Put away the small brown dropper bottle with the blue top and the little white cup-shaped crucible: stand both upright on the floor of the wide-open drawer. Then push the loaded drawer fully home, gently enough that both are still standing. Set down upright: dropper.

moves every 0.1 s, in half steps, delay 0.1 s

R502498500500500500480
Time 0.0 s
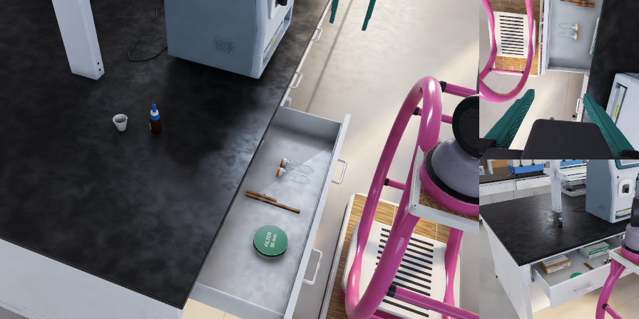C548 R583659525500600500406500535080e613540451

R493502496500502500500
R475506491500506500500
R450514484500512500500
R429520479500516500500
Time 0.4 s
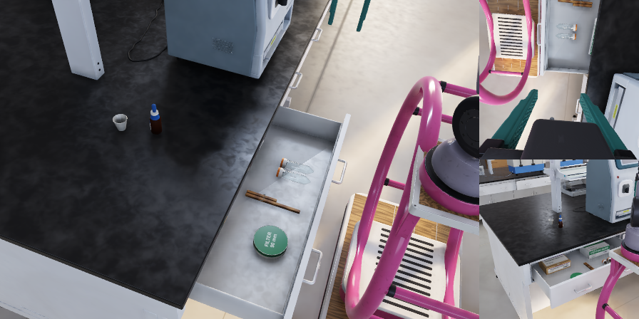C548 R579660524500600500407500537060e612540451

R410526473500520500500
R402528470500522500500
R398530469500524502500
R398528469500524502500
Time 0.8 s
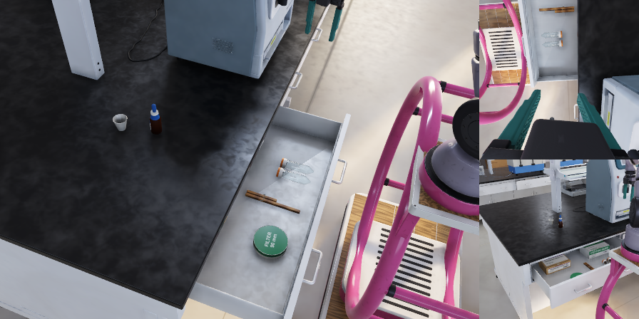C548 R558667517500600500415500552060e599544452

R398530469500524500500
R396530468502522500500
R396530468502522502500
R398528469500524502500
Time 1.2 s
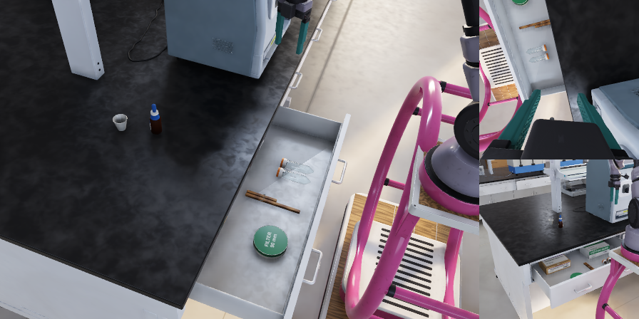C548 R536673511500600500424500566060e586550452

R400528469500524500500
R398530469500522500500
R396530468500522502500
R398528471500524502500
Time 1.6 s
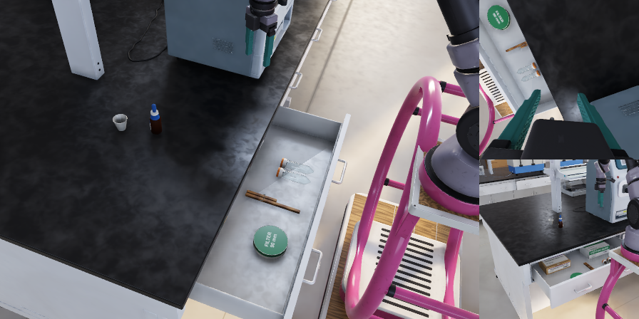C548 R515680504500600500436501577060e572558450

R398528469502524500500
R398528469502524500500
R396530468500522502500
R398530471500524502500
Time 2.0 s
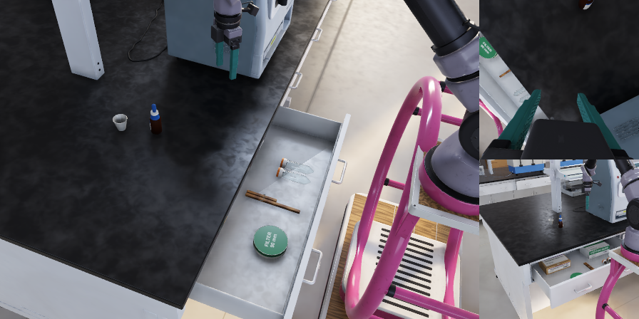C548 R493686498500600500450500587060e558569447

R398530469500524502500
R398528469502522500500
R400528471502522500500
R396528468500524502500
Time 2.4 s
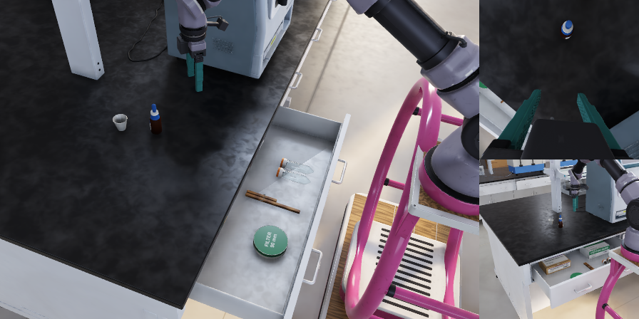C548 R472692491501600500465500594060e545585443

R402528471500522502500
R408526473500520502500
R425522476500518502500
R446514483500514502500
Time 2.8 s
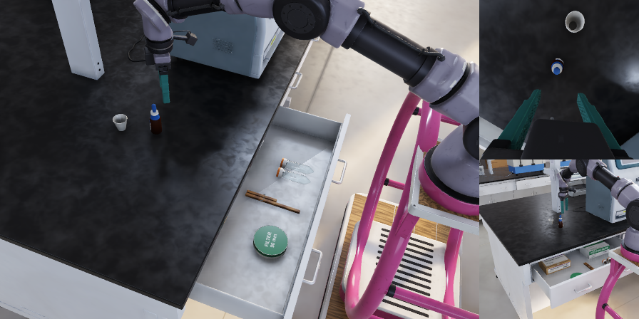C548 R453698486500600500480500598060e535605442

R471506492
R488502498
hold
hold
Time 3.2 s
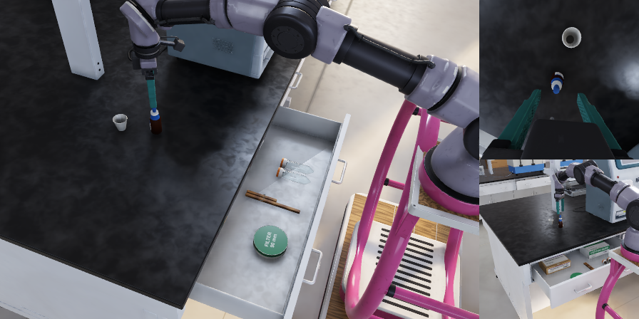C548 R449700484500600500483500598060e533611442

hold
hold
R504496501
R506494501
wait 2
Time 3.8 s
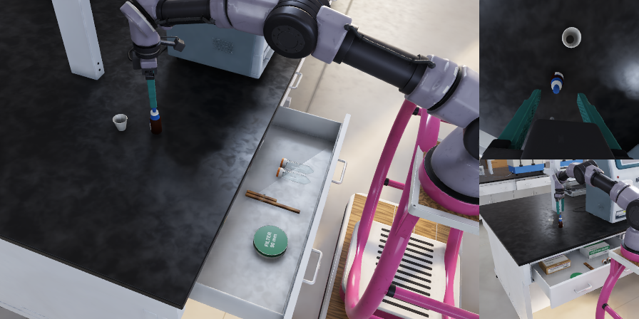C548 R449699485500600500483500598060e533610442

hold
R503510496
R503526495
R504548493
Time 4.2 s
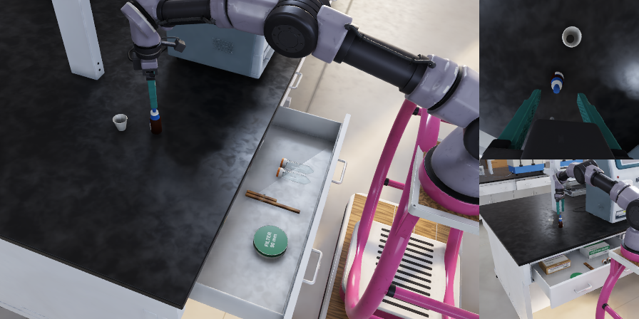C548 R449702484500600500482500598060e533611441

R503562496
R503570496
R504570499
R502560500
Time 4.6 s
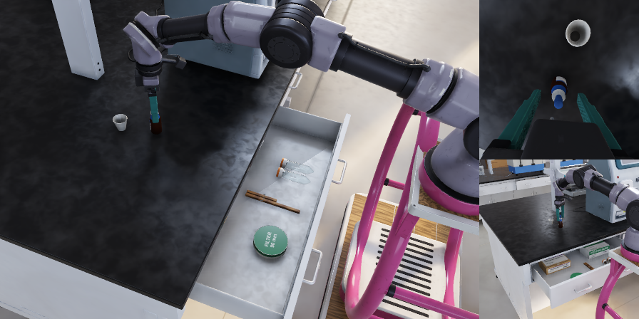C548 R449716483500600500482500598060e531619442

R502548500
R502536500
R502526500
R502514500
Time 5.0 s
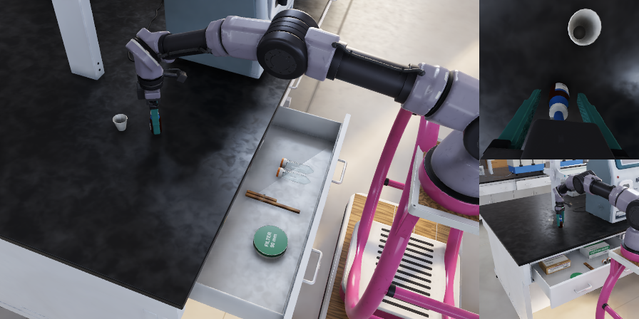C548 R449724483500600500483500598060e531624443

hold
hold
R502496500500500500462
hold
R504498501
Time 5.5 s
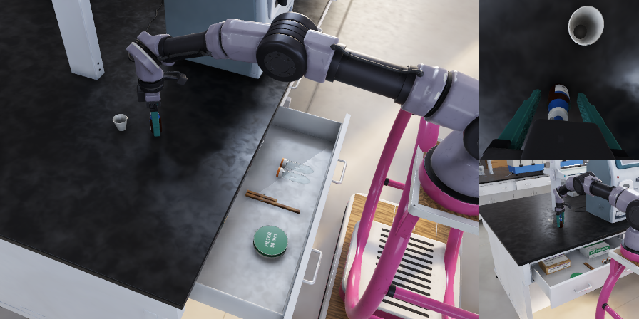C548 R449725483500600500483500598059e531626443

hold
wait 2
R502496498
R502486498
R502474500
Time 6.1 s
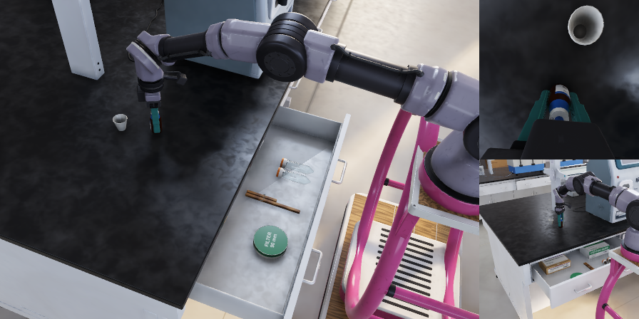C548 R449725483500600500483500598032e531626443

R502462500
R504456501
R504460499
R504468501
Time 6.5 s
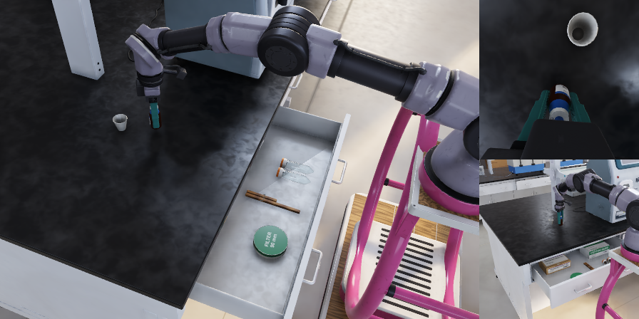C548 R449718483500600500483500598032e531620442

R502482500
hold
hold
hold
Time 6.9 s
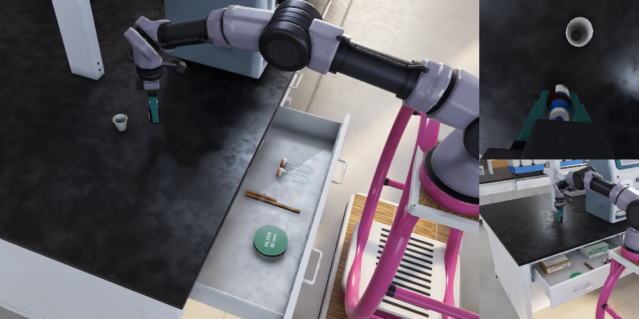C548 R449715483500600500483500598032e531619442

R513496484
R527496469
R542494445
R555496430
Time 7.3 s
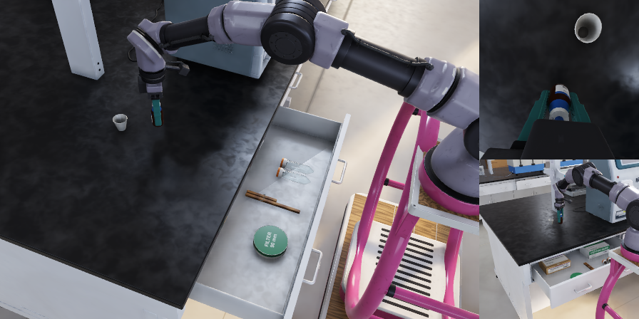C548 R454715478500600500483500598032e532609438

R564496417
R569496414
R569496412
R570494410
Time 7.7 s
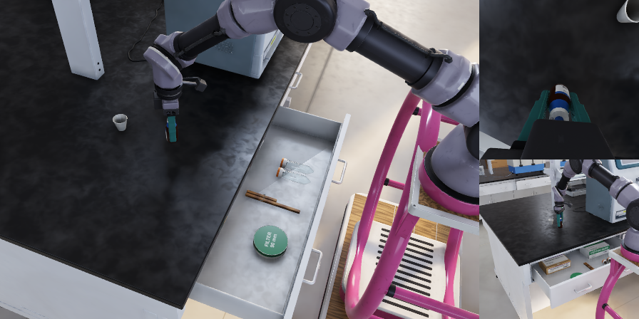C548 R467715460499600500483500598032e536591428

R572496411
R572496411
R570496410
R570496410
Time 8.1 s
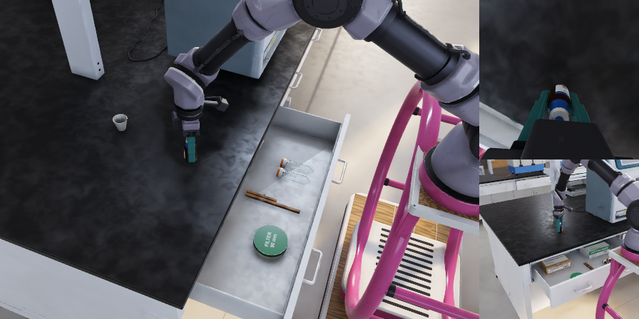C548 R481715442500600500483500598032e541578417

R570496410
R572496411
R569496412
R569496412
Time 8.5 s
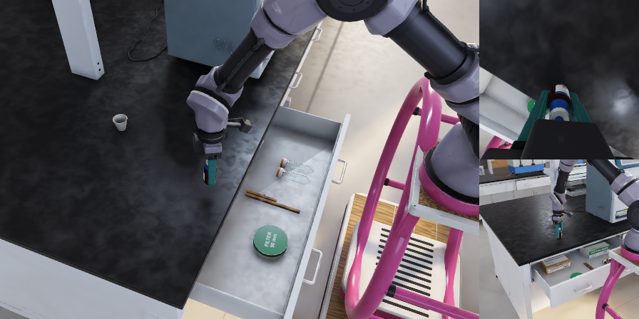C548 R495715424500600500483500598032e546570407

R569496412
R569500412
R569510414
R566526418
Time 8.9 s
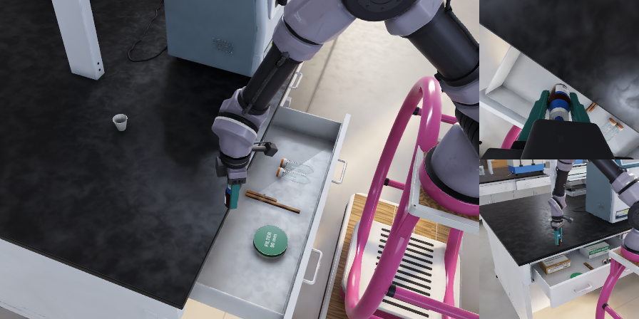C548 R509716406500600500483500598032e551564397

R558550428
R547574440
R530592461
R517602479
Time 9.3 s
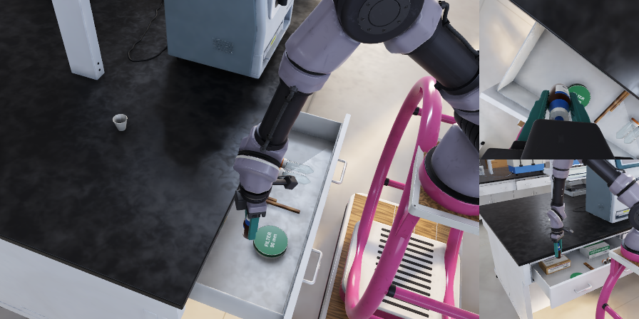C548 R518727394500600500483500598032e548569391

R507606493
R504608499
R502604498
R504598501
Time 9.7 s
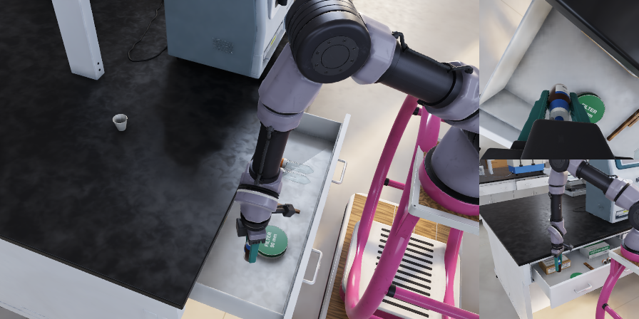C548 R519753392501600500483500598032e533593392

R502582500
R502566500
R500550500
R502538500
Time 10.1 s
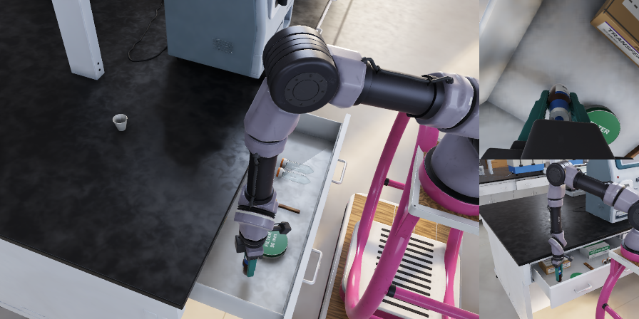C548 R519768392500600500483500598032e528607394

R502520502
hold
hold
hold
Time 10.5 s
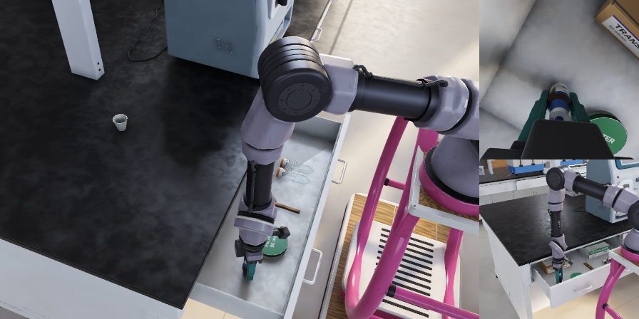C548 R519771392500600500483500598032e527610394

hold
hold
R500496498
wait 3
R502500500
R502502500
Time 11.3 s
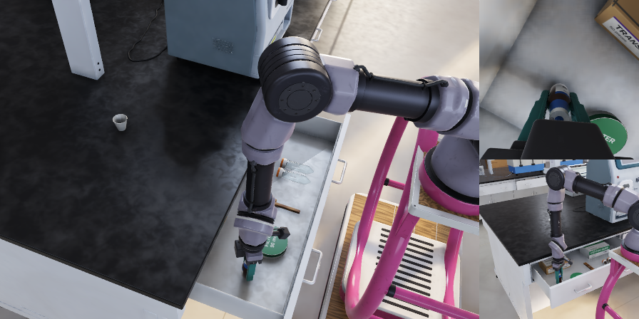C548 R519771392500600500483500598032e527610394

R502504500
R502504500
R502504500
R502504500
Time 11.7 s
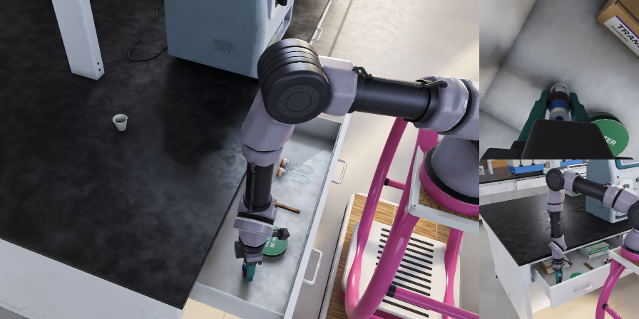C548 R519772392500600500483500598032e526611394

R502504500
R502496500
hold
hold
hold
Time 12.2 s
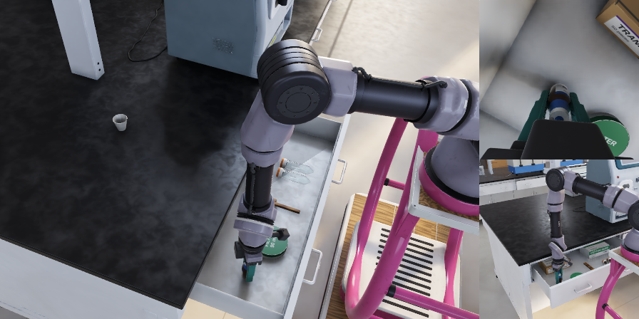C548 R519772392500600500483500598032e526611394

hold
hold
R502498500500500500522
hold
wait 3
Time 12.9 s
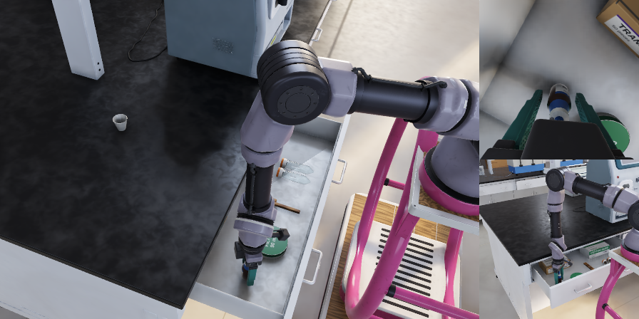C548 R519772392500600500483500598054e526611394

hold
R502488500
R502470500
R500444502
R500418502
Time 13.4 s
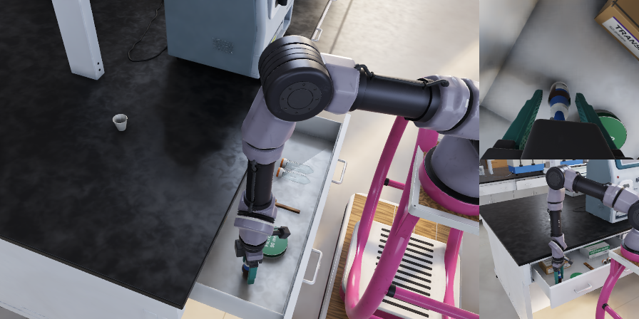C548 R519767392500600500483500598054e528606394

R502400500
R502390500500502500500
R502386500502504502500
R500384500501508506500
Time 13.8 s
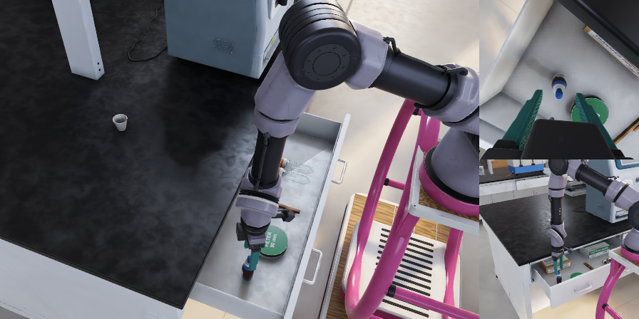C548 R519749392500600500483500599054e533591393

R498384502500510508500
R494386507502510509500
R485394515502510509512
R468404534500512508500
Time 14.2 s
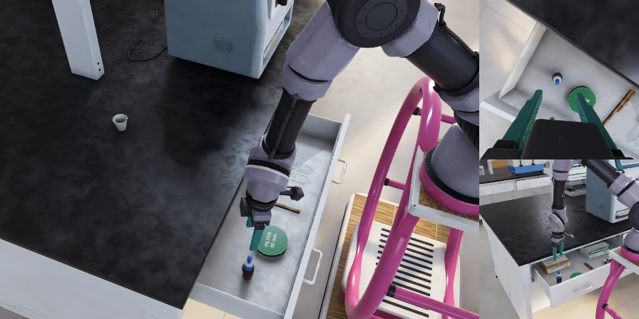C548 R517723393493600501491498600054e550566390

R448426555500512508500
R432450570502512511500
R425474578502510511500
R421486584500512510500
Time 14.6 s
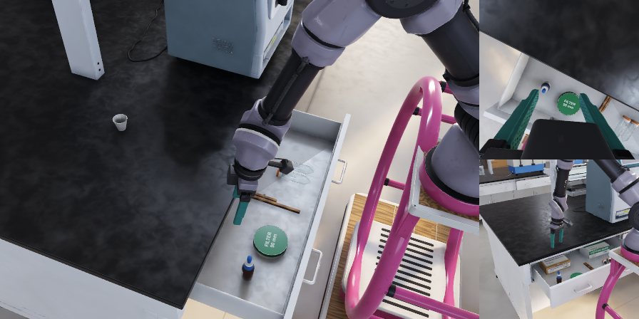C548 R504712406486599503499497600066e554561396

R421494584500512508500
R422496582502512511500
R421498584502510511500
R421496584502510511500
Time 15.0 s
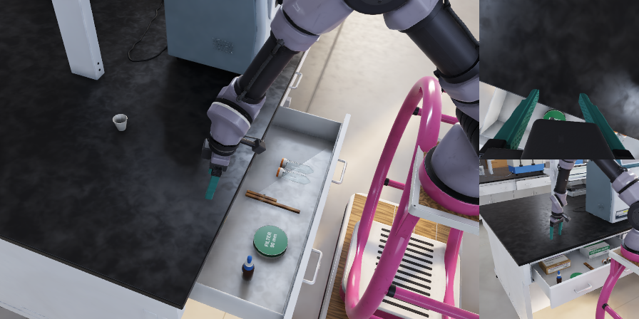C548 R487711423480598505508497600066e549566405

R421496584502512511500
R420496581501512513500
R421498584502512511500
R421496584502512511500
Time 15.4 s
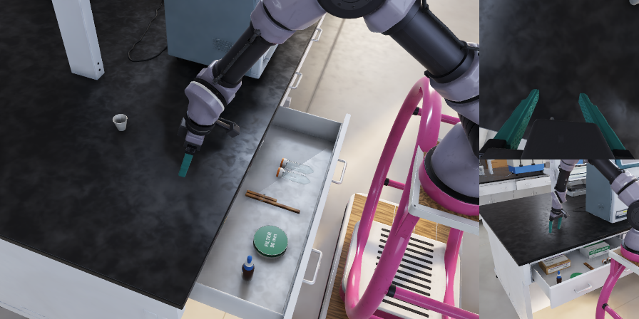C548 R471711440474596507516497599066e544573414

R420496581500510510500
R421496584500510512500
R421496584501512513500
R422496582502512511500
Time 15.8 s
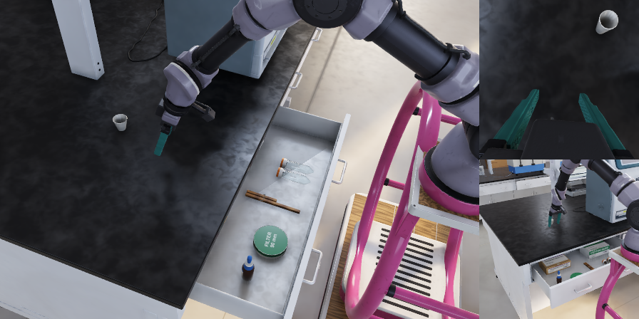C548 R454711457468594510524498597066e539583422

R420496581502512511500
R421496586502512511500
R424496582502510511500
R429496575502510511500
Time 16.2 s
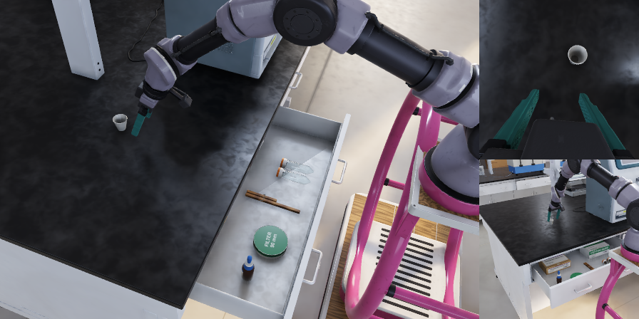C548 R439711472464592513531499595066e534594427

R442496564502508511500
R456496544500506508500
R475494530
hold
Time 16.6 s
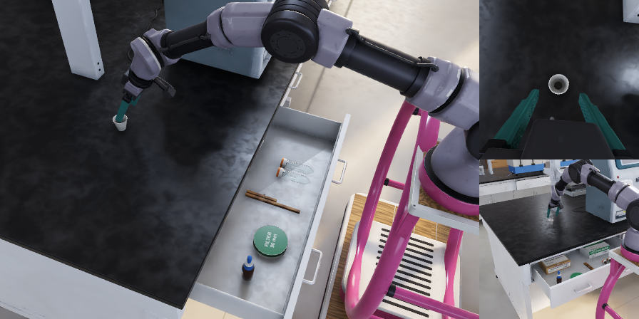C548 R428711483460590516536500593066e531608433

R499496504
hold
hold
R496508499
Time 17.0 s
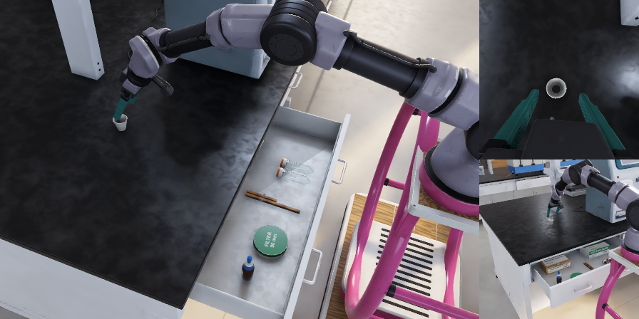C548 R427711484460590516536500593066e531610434

R490520498
R485536501
R481542504
R482542507
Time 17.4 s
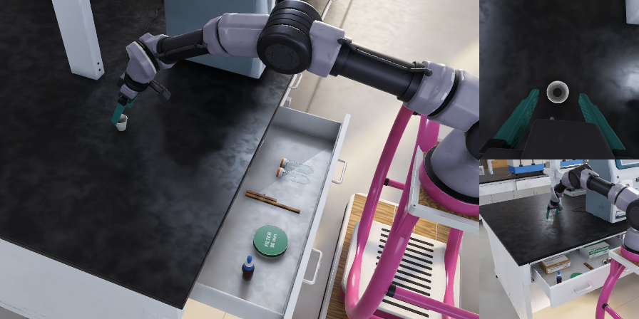C548 R425716484460590516536500593066e530615435

R485534505
R489524506
R493522505
R497512505
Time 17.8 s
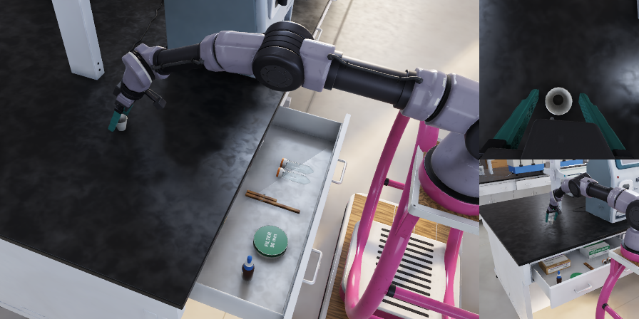C548 R421724485460590516536500593066e528630437

hold
R502496500
R502496498500502502462
hold
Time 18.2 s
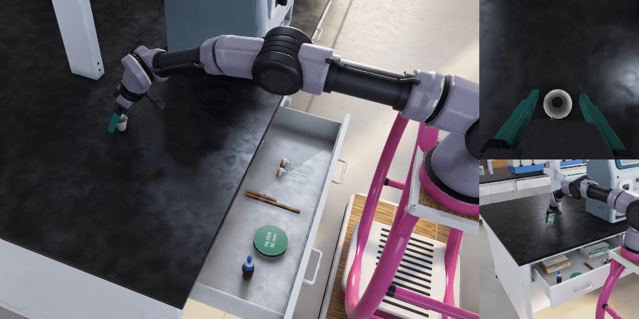C548 R421725486459590516537500593066e528631437

R502496500500500500500
hold
hold
hold
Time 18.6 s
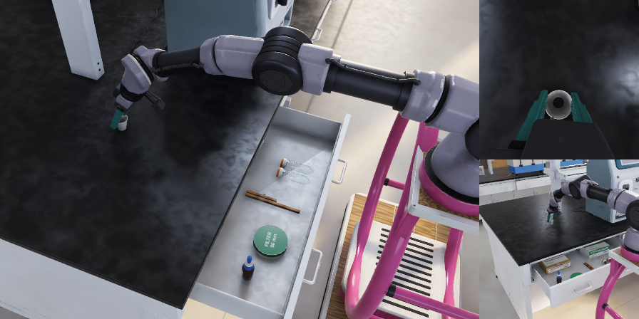C548 R420725486459590516537500593035e528631437

R504496501
R504486501
R504474501500500500490
R502460498
R502456498
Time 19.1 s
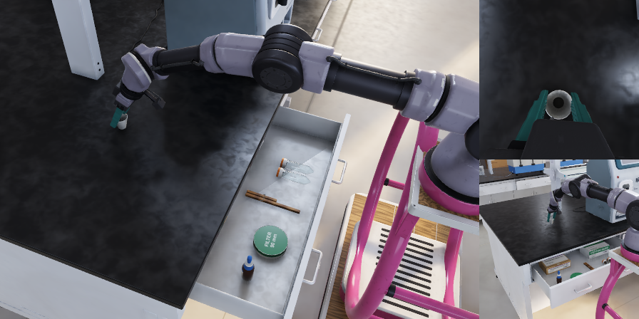C548 R421722486459590516537500593035e528627437

R502460500
R504468501
R504482501
hold
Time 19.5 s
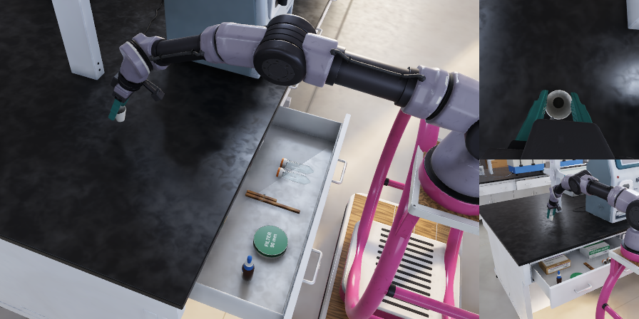C548 R421715486460590516537500593035e529623436

hold
hold
R520496504500504500500
R541496509500508500500
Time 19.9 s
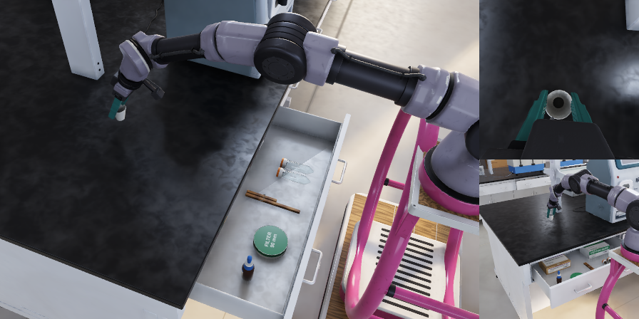C548 R421715486460590516537500593035e529623436

R569494514500514502500e508424479
R590496519500520500500e515414479
R606496522500524500500
R613496525500524498500
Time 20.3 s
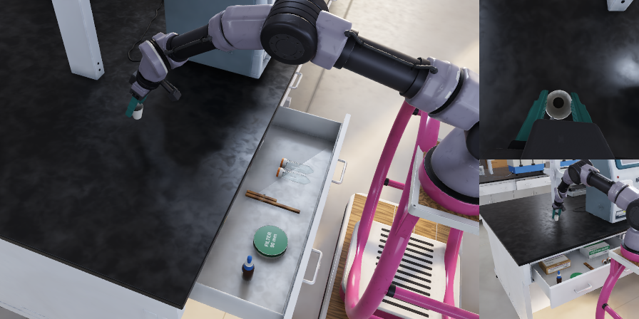C548 R435715489461590521547500588035e531608433

R616496524500524498500
R616496524500526498500
R615498526500526500500
R615498526500526500500
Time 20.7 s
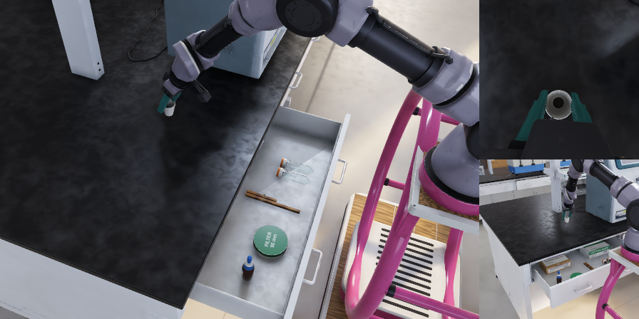C548 R461714495466590528563500577035e538590432

R615496526500524498500
R616496522498524498500
R618498524498526500500
R616498524500526500500
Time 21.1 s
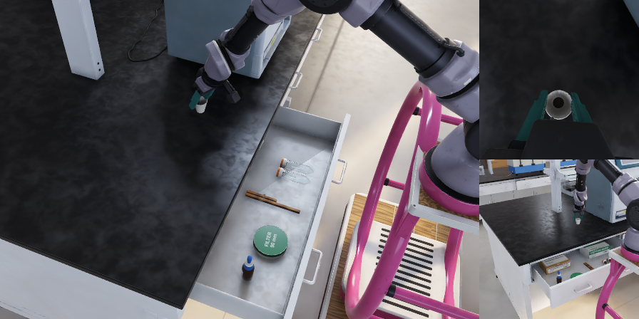C548 R485714500471590533576500565035e545580436

R614496524500524500500
R614496524500524498500
R617498526500526500500
R616498524500526500500
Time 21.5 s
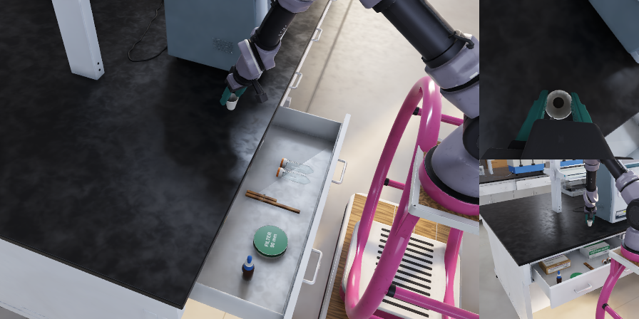C548 R508714504478590538586500551035e552573441

R618498524500526500500
R614496524500524500500
R614498524498524500500
R616498524498524500500
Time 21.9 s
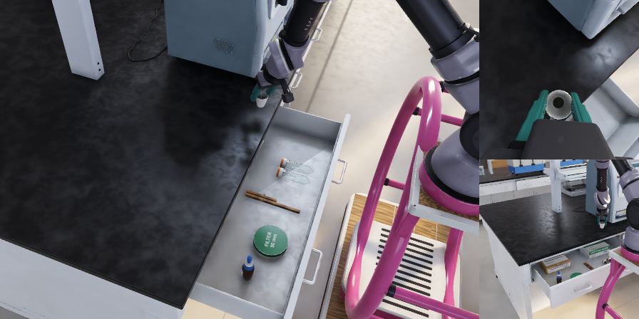C548 R531714509484590541594500535035e561567449

R614508522500526498500
R610522521500524498500
R594548519500518500500e535528577
R574572517500512500500e532550592
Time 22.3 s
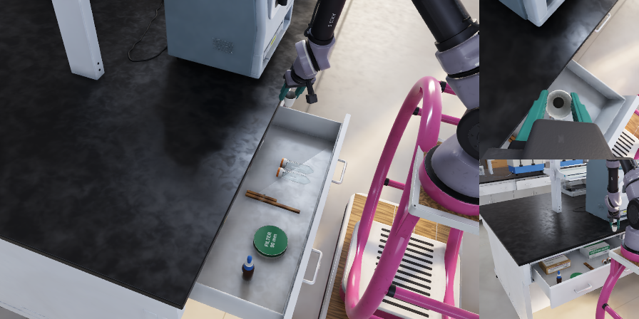C548 R551717513491590543598500520035e566567456

R547594508e512576588
R522604503e494592576
R508610502e484602566
R504610501e482606556
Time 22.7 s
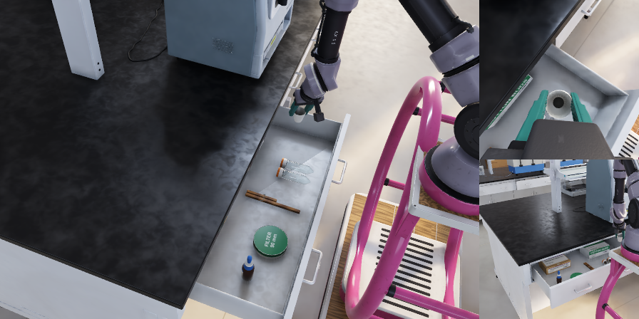C548 R559740515493590543599499517035e569586477

R502606498e482606547
R502600498e486600538
R500586500e488586528
R502568500e494572521
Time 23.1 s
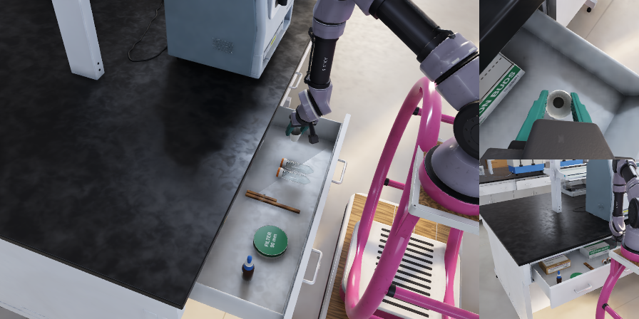C548 R559759515493590543599499517035e566602483

R502552500e495554513
R502540500e496542509
R502522498e497524505
Re500508502
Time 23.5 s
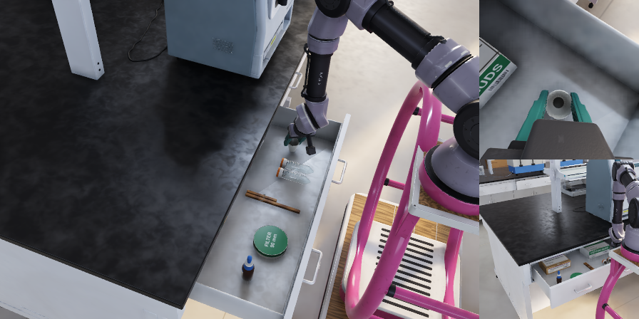C548 R559770515493590543599500517035e565615487

hold
R500498500
hold
R500500500
R502504500
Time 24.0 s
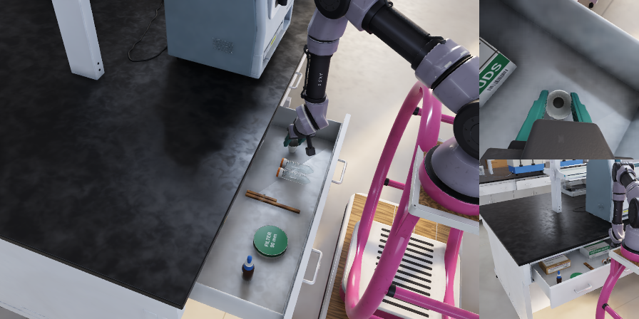C548 R559770515493590543599500517035e565615487

R502506500
R502506500
R502504500
R502504500
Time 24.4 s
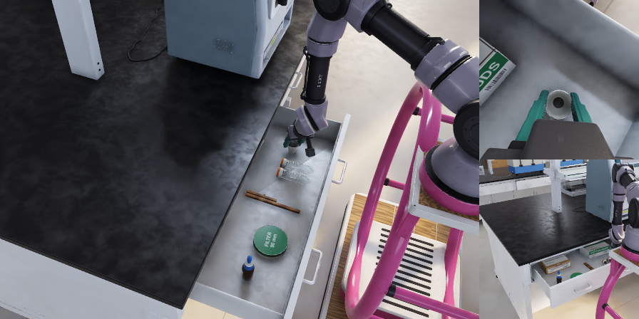C548 R559771515493590543599500517035e564617487

R502504500
R502498500
hold
R500498500
hold
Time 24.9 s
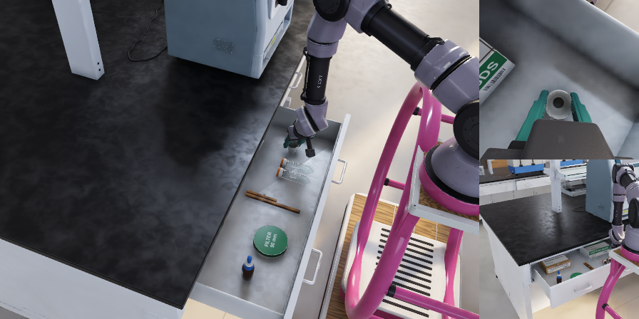C548 R559772515493590543599500517035e565617487

hold
hold
R502498500500500500523
hold
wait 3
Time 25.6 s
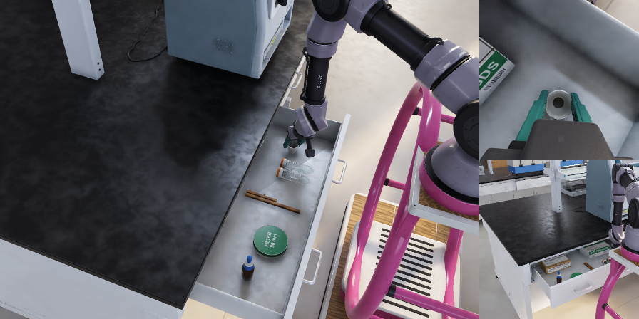C548 R559772515493590543599499517039e564617487

hold
hold
R502486498
R502468498
R502440500
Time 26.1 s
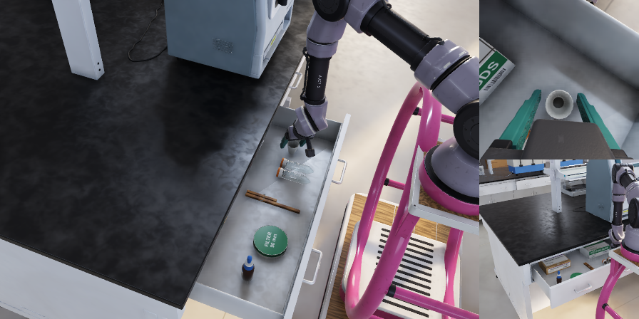C548 R559770515493590543599499517058e564614487

R502418500
R502408500498494500500
R500408498495484497500
R503412496493474494500e536410483
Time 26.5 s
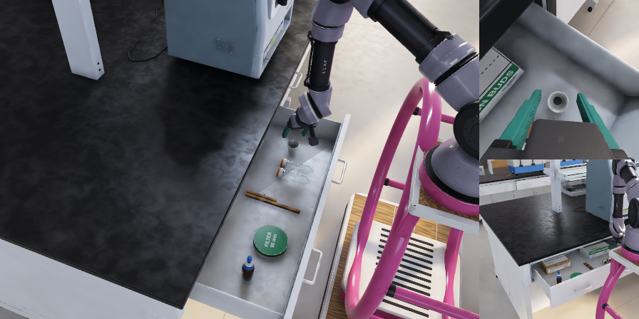C548 R559754515492590542598499520058e567597482

R504414491491468492460
R515428475489464492460
R526444454489464492460
R541464439489464494460
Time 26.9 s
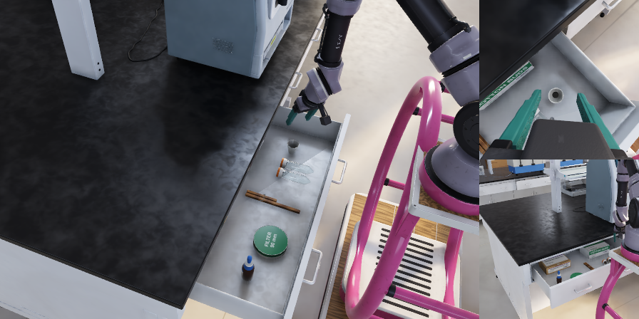C548 R561738511488593534591496542032e576581479

R545482430491464494481
R550494427491464492500
R547498422489464492500
R550498425489464492500
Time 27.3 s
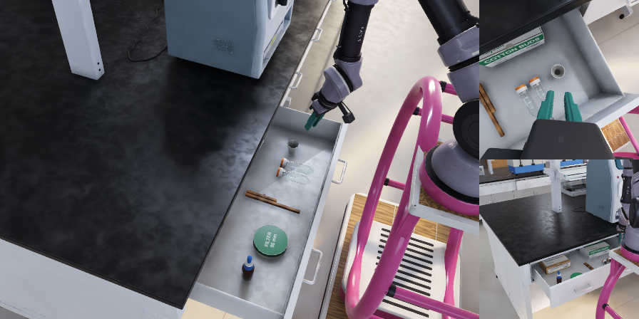C548 R568735499485595526579495561001e581577480

R552500425489464492500
R554504427489464492500
R555506430489466492500
R557510430489464492500e511514517
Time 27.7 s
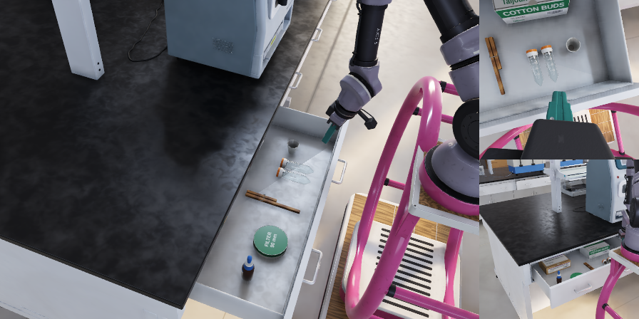C548 R580735482486598514558496581000e585576481

R557514430489464492500e504522519
R548528436491470494500e487542522
R533544441493478494500e465564521
R512558453496488497500
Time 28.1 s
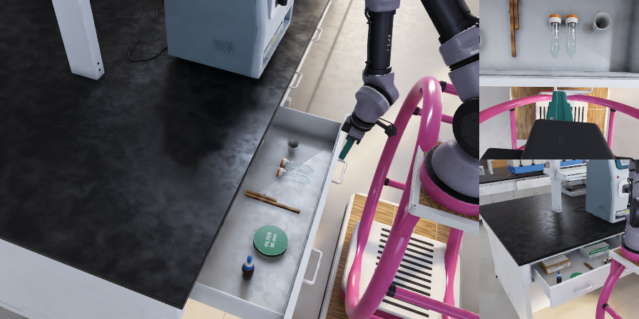C548 R589739470489599506539499592000e584581485

R495566464
R486560477
R487548483500500500500
R494526491
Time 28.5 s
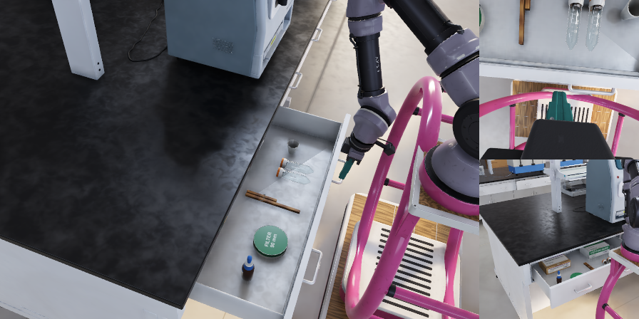C548 R589751462490599504534500594000e575598488

R498510498
hold
hold
R493498503
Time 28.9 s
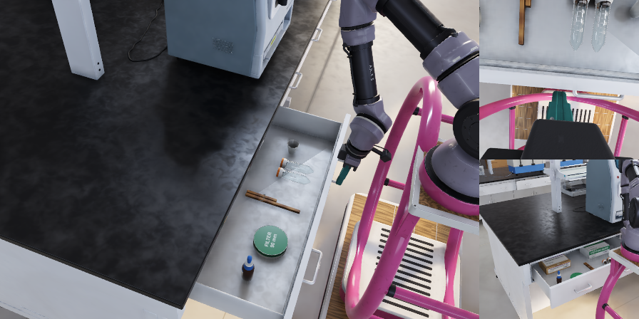C548 R588755461490599504534500594000e572602488

R485498505
R478498508
R480498508
R478498510502500502500
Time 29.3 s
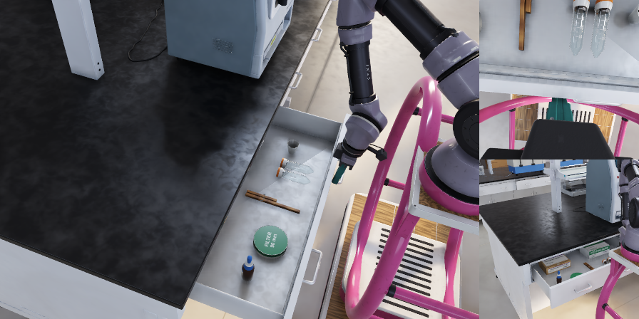C548 R585755462490599504535500594000e571601486

R471498512503500507500
R464500515503500513500
R458500516507500518500
R449500520508500522500
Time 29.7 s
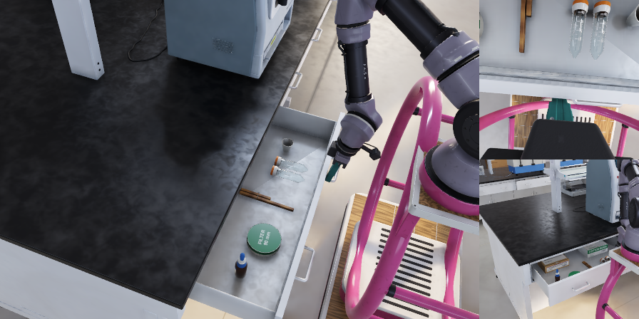C548 R580755464485599505535500594000e571600487

R440500522509500524500e526518524
R438500524509500526500e527522526
R438500524511500527500e523526525
R438500524511498527500e520528522
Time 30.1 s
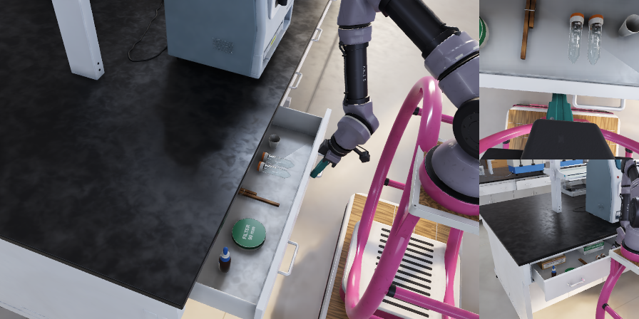C548 R568756468469594511535500594000e575603491

R438500524509500526500e518530522
R438498524509500526500e518530520
R440498522509500526500
R440498522509500526500
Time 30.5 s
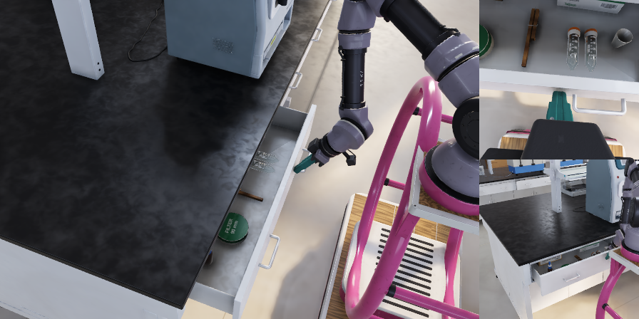C548 R553756474450585518535500594000e580611496

R440498522509500526500
R445496521509500524500
R451496518508500520500
R460498516505500515500
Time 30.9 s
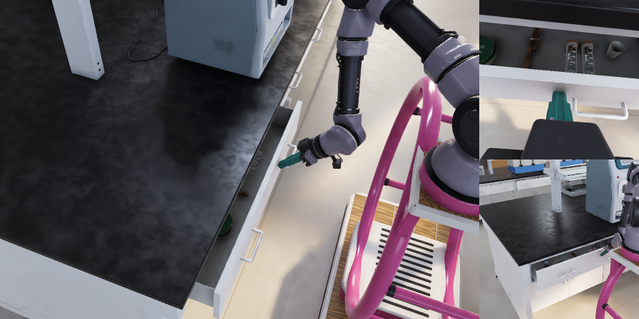C548 R542756478437574523535500594000e582618499

R462498515504500511500
R462498515e493504496
R460498514e486494491
R460496514e482492488
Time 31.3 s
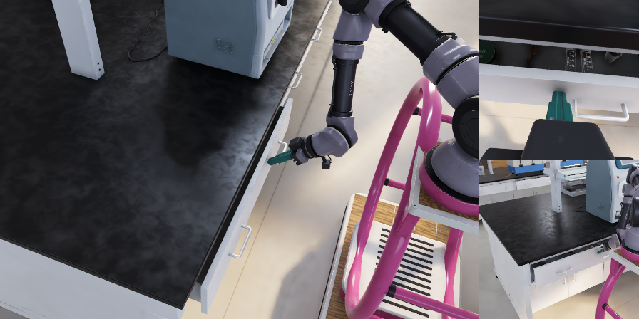C548 R534756481434571524535500594000e581620499

R462496515
R469496512
R476498509
R487498503
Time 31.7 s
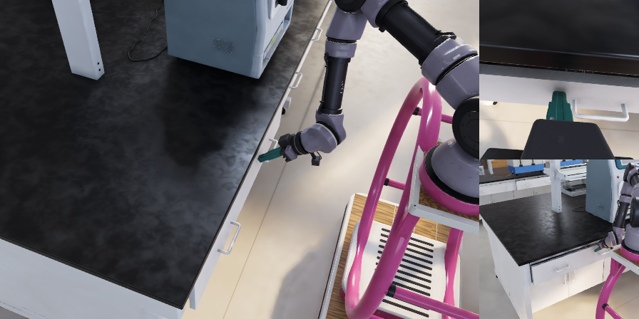C548 R527756483434571524535500594000e578618497

R496498501
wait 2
R500498500
R498498502
R493498503
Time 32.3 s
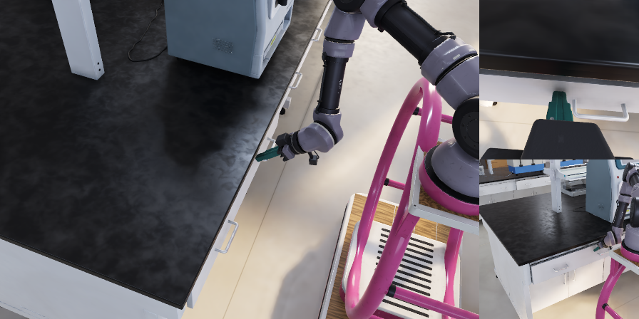C548 R526756483434571524535500594000e577618496

R493498503
R493498503
R493498503
R491498504
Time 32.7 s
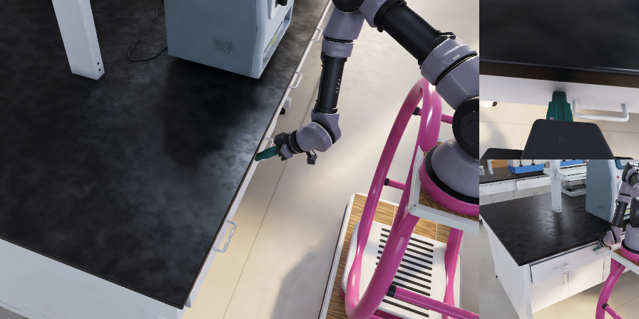C548 R525756484434571524535500594000e576618496

R493498503
R493498503
R493498503
R491498504
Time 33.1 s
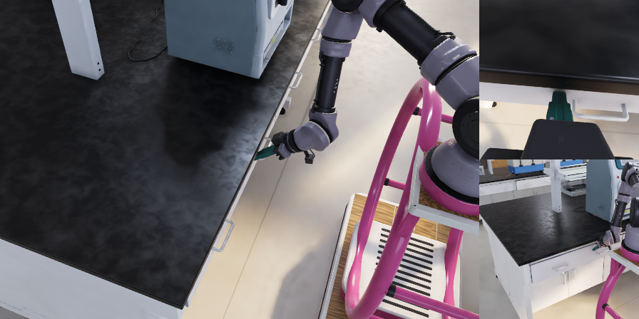C548 R524756484434571524535500594000e576617495

R489498506
R502498500
hold
hold
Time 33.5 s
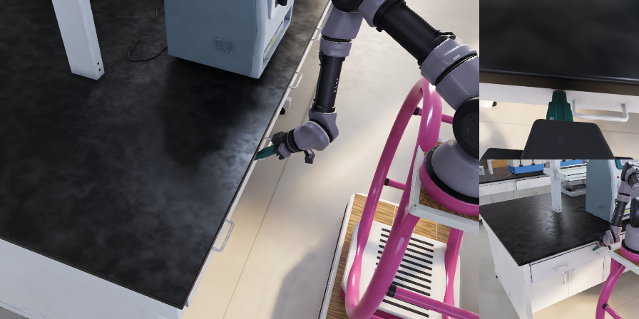C548 R524755485434571524535500594000e576617495

hold
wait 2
R515500495
R531498490500500500540
R551486482500500500540
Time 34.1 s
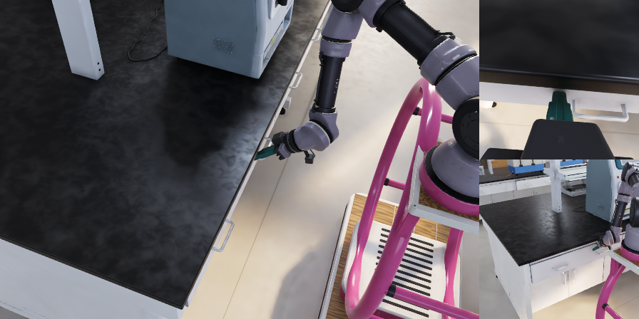C548 R524755484433570524535500594000e576618496

R560472478500500500540
R564462477500500500540
R560458478500500500540e538474514
R546464483500500500540
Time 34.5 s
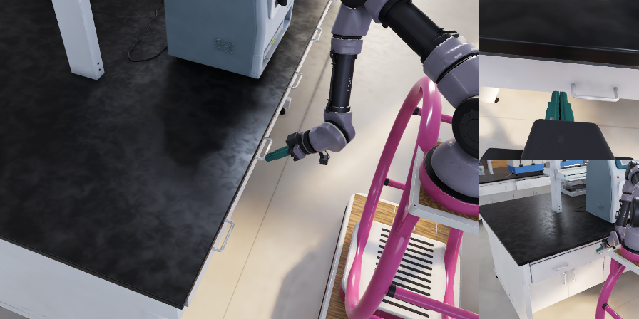C548 R535751480434571525535500594015e581615498

R533474488500500500540
R517486495
hold
hold
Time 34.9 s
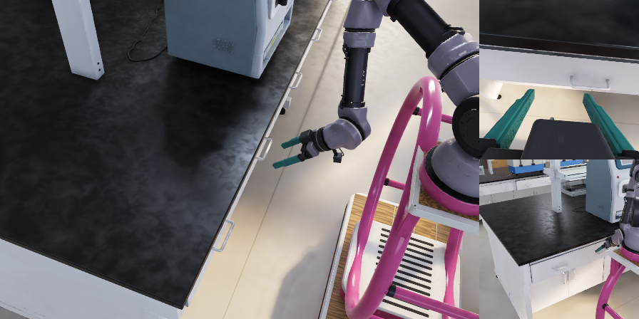C548 R542746478434571525535500594080e586611499

hold
hold
hold
hold
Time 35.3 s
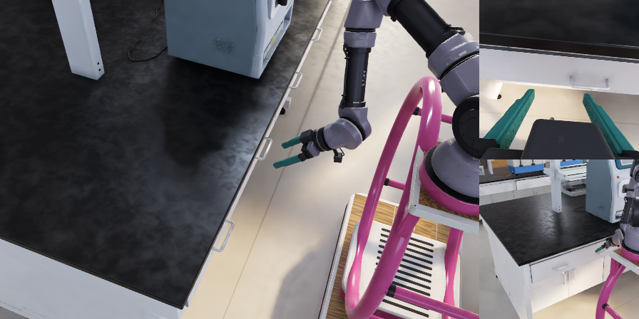C548 R542746478434571525535500594080e586611499

hold
hold
hold
hold
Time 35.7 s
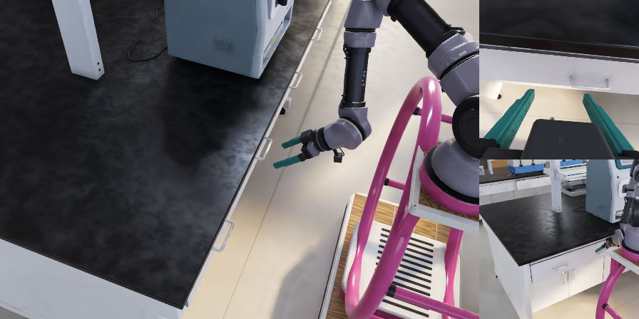C548 R542746478434571525535500594080e586611499

done
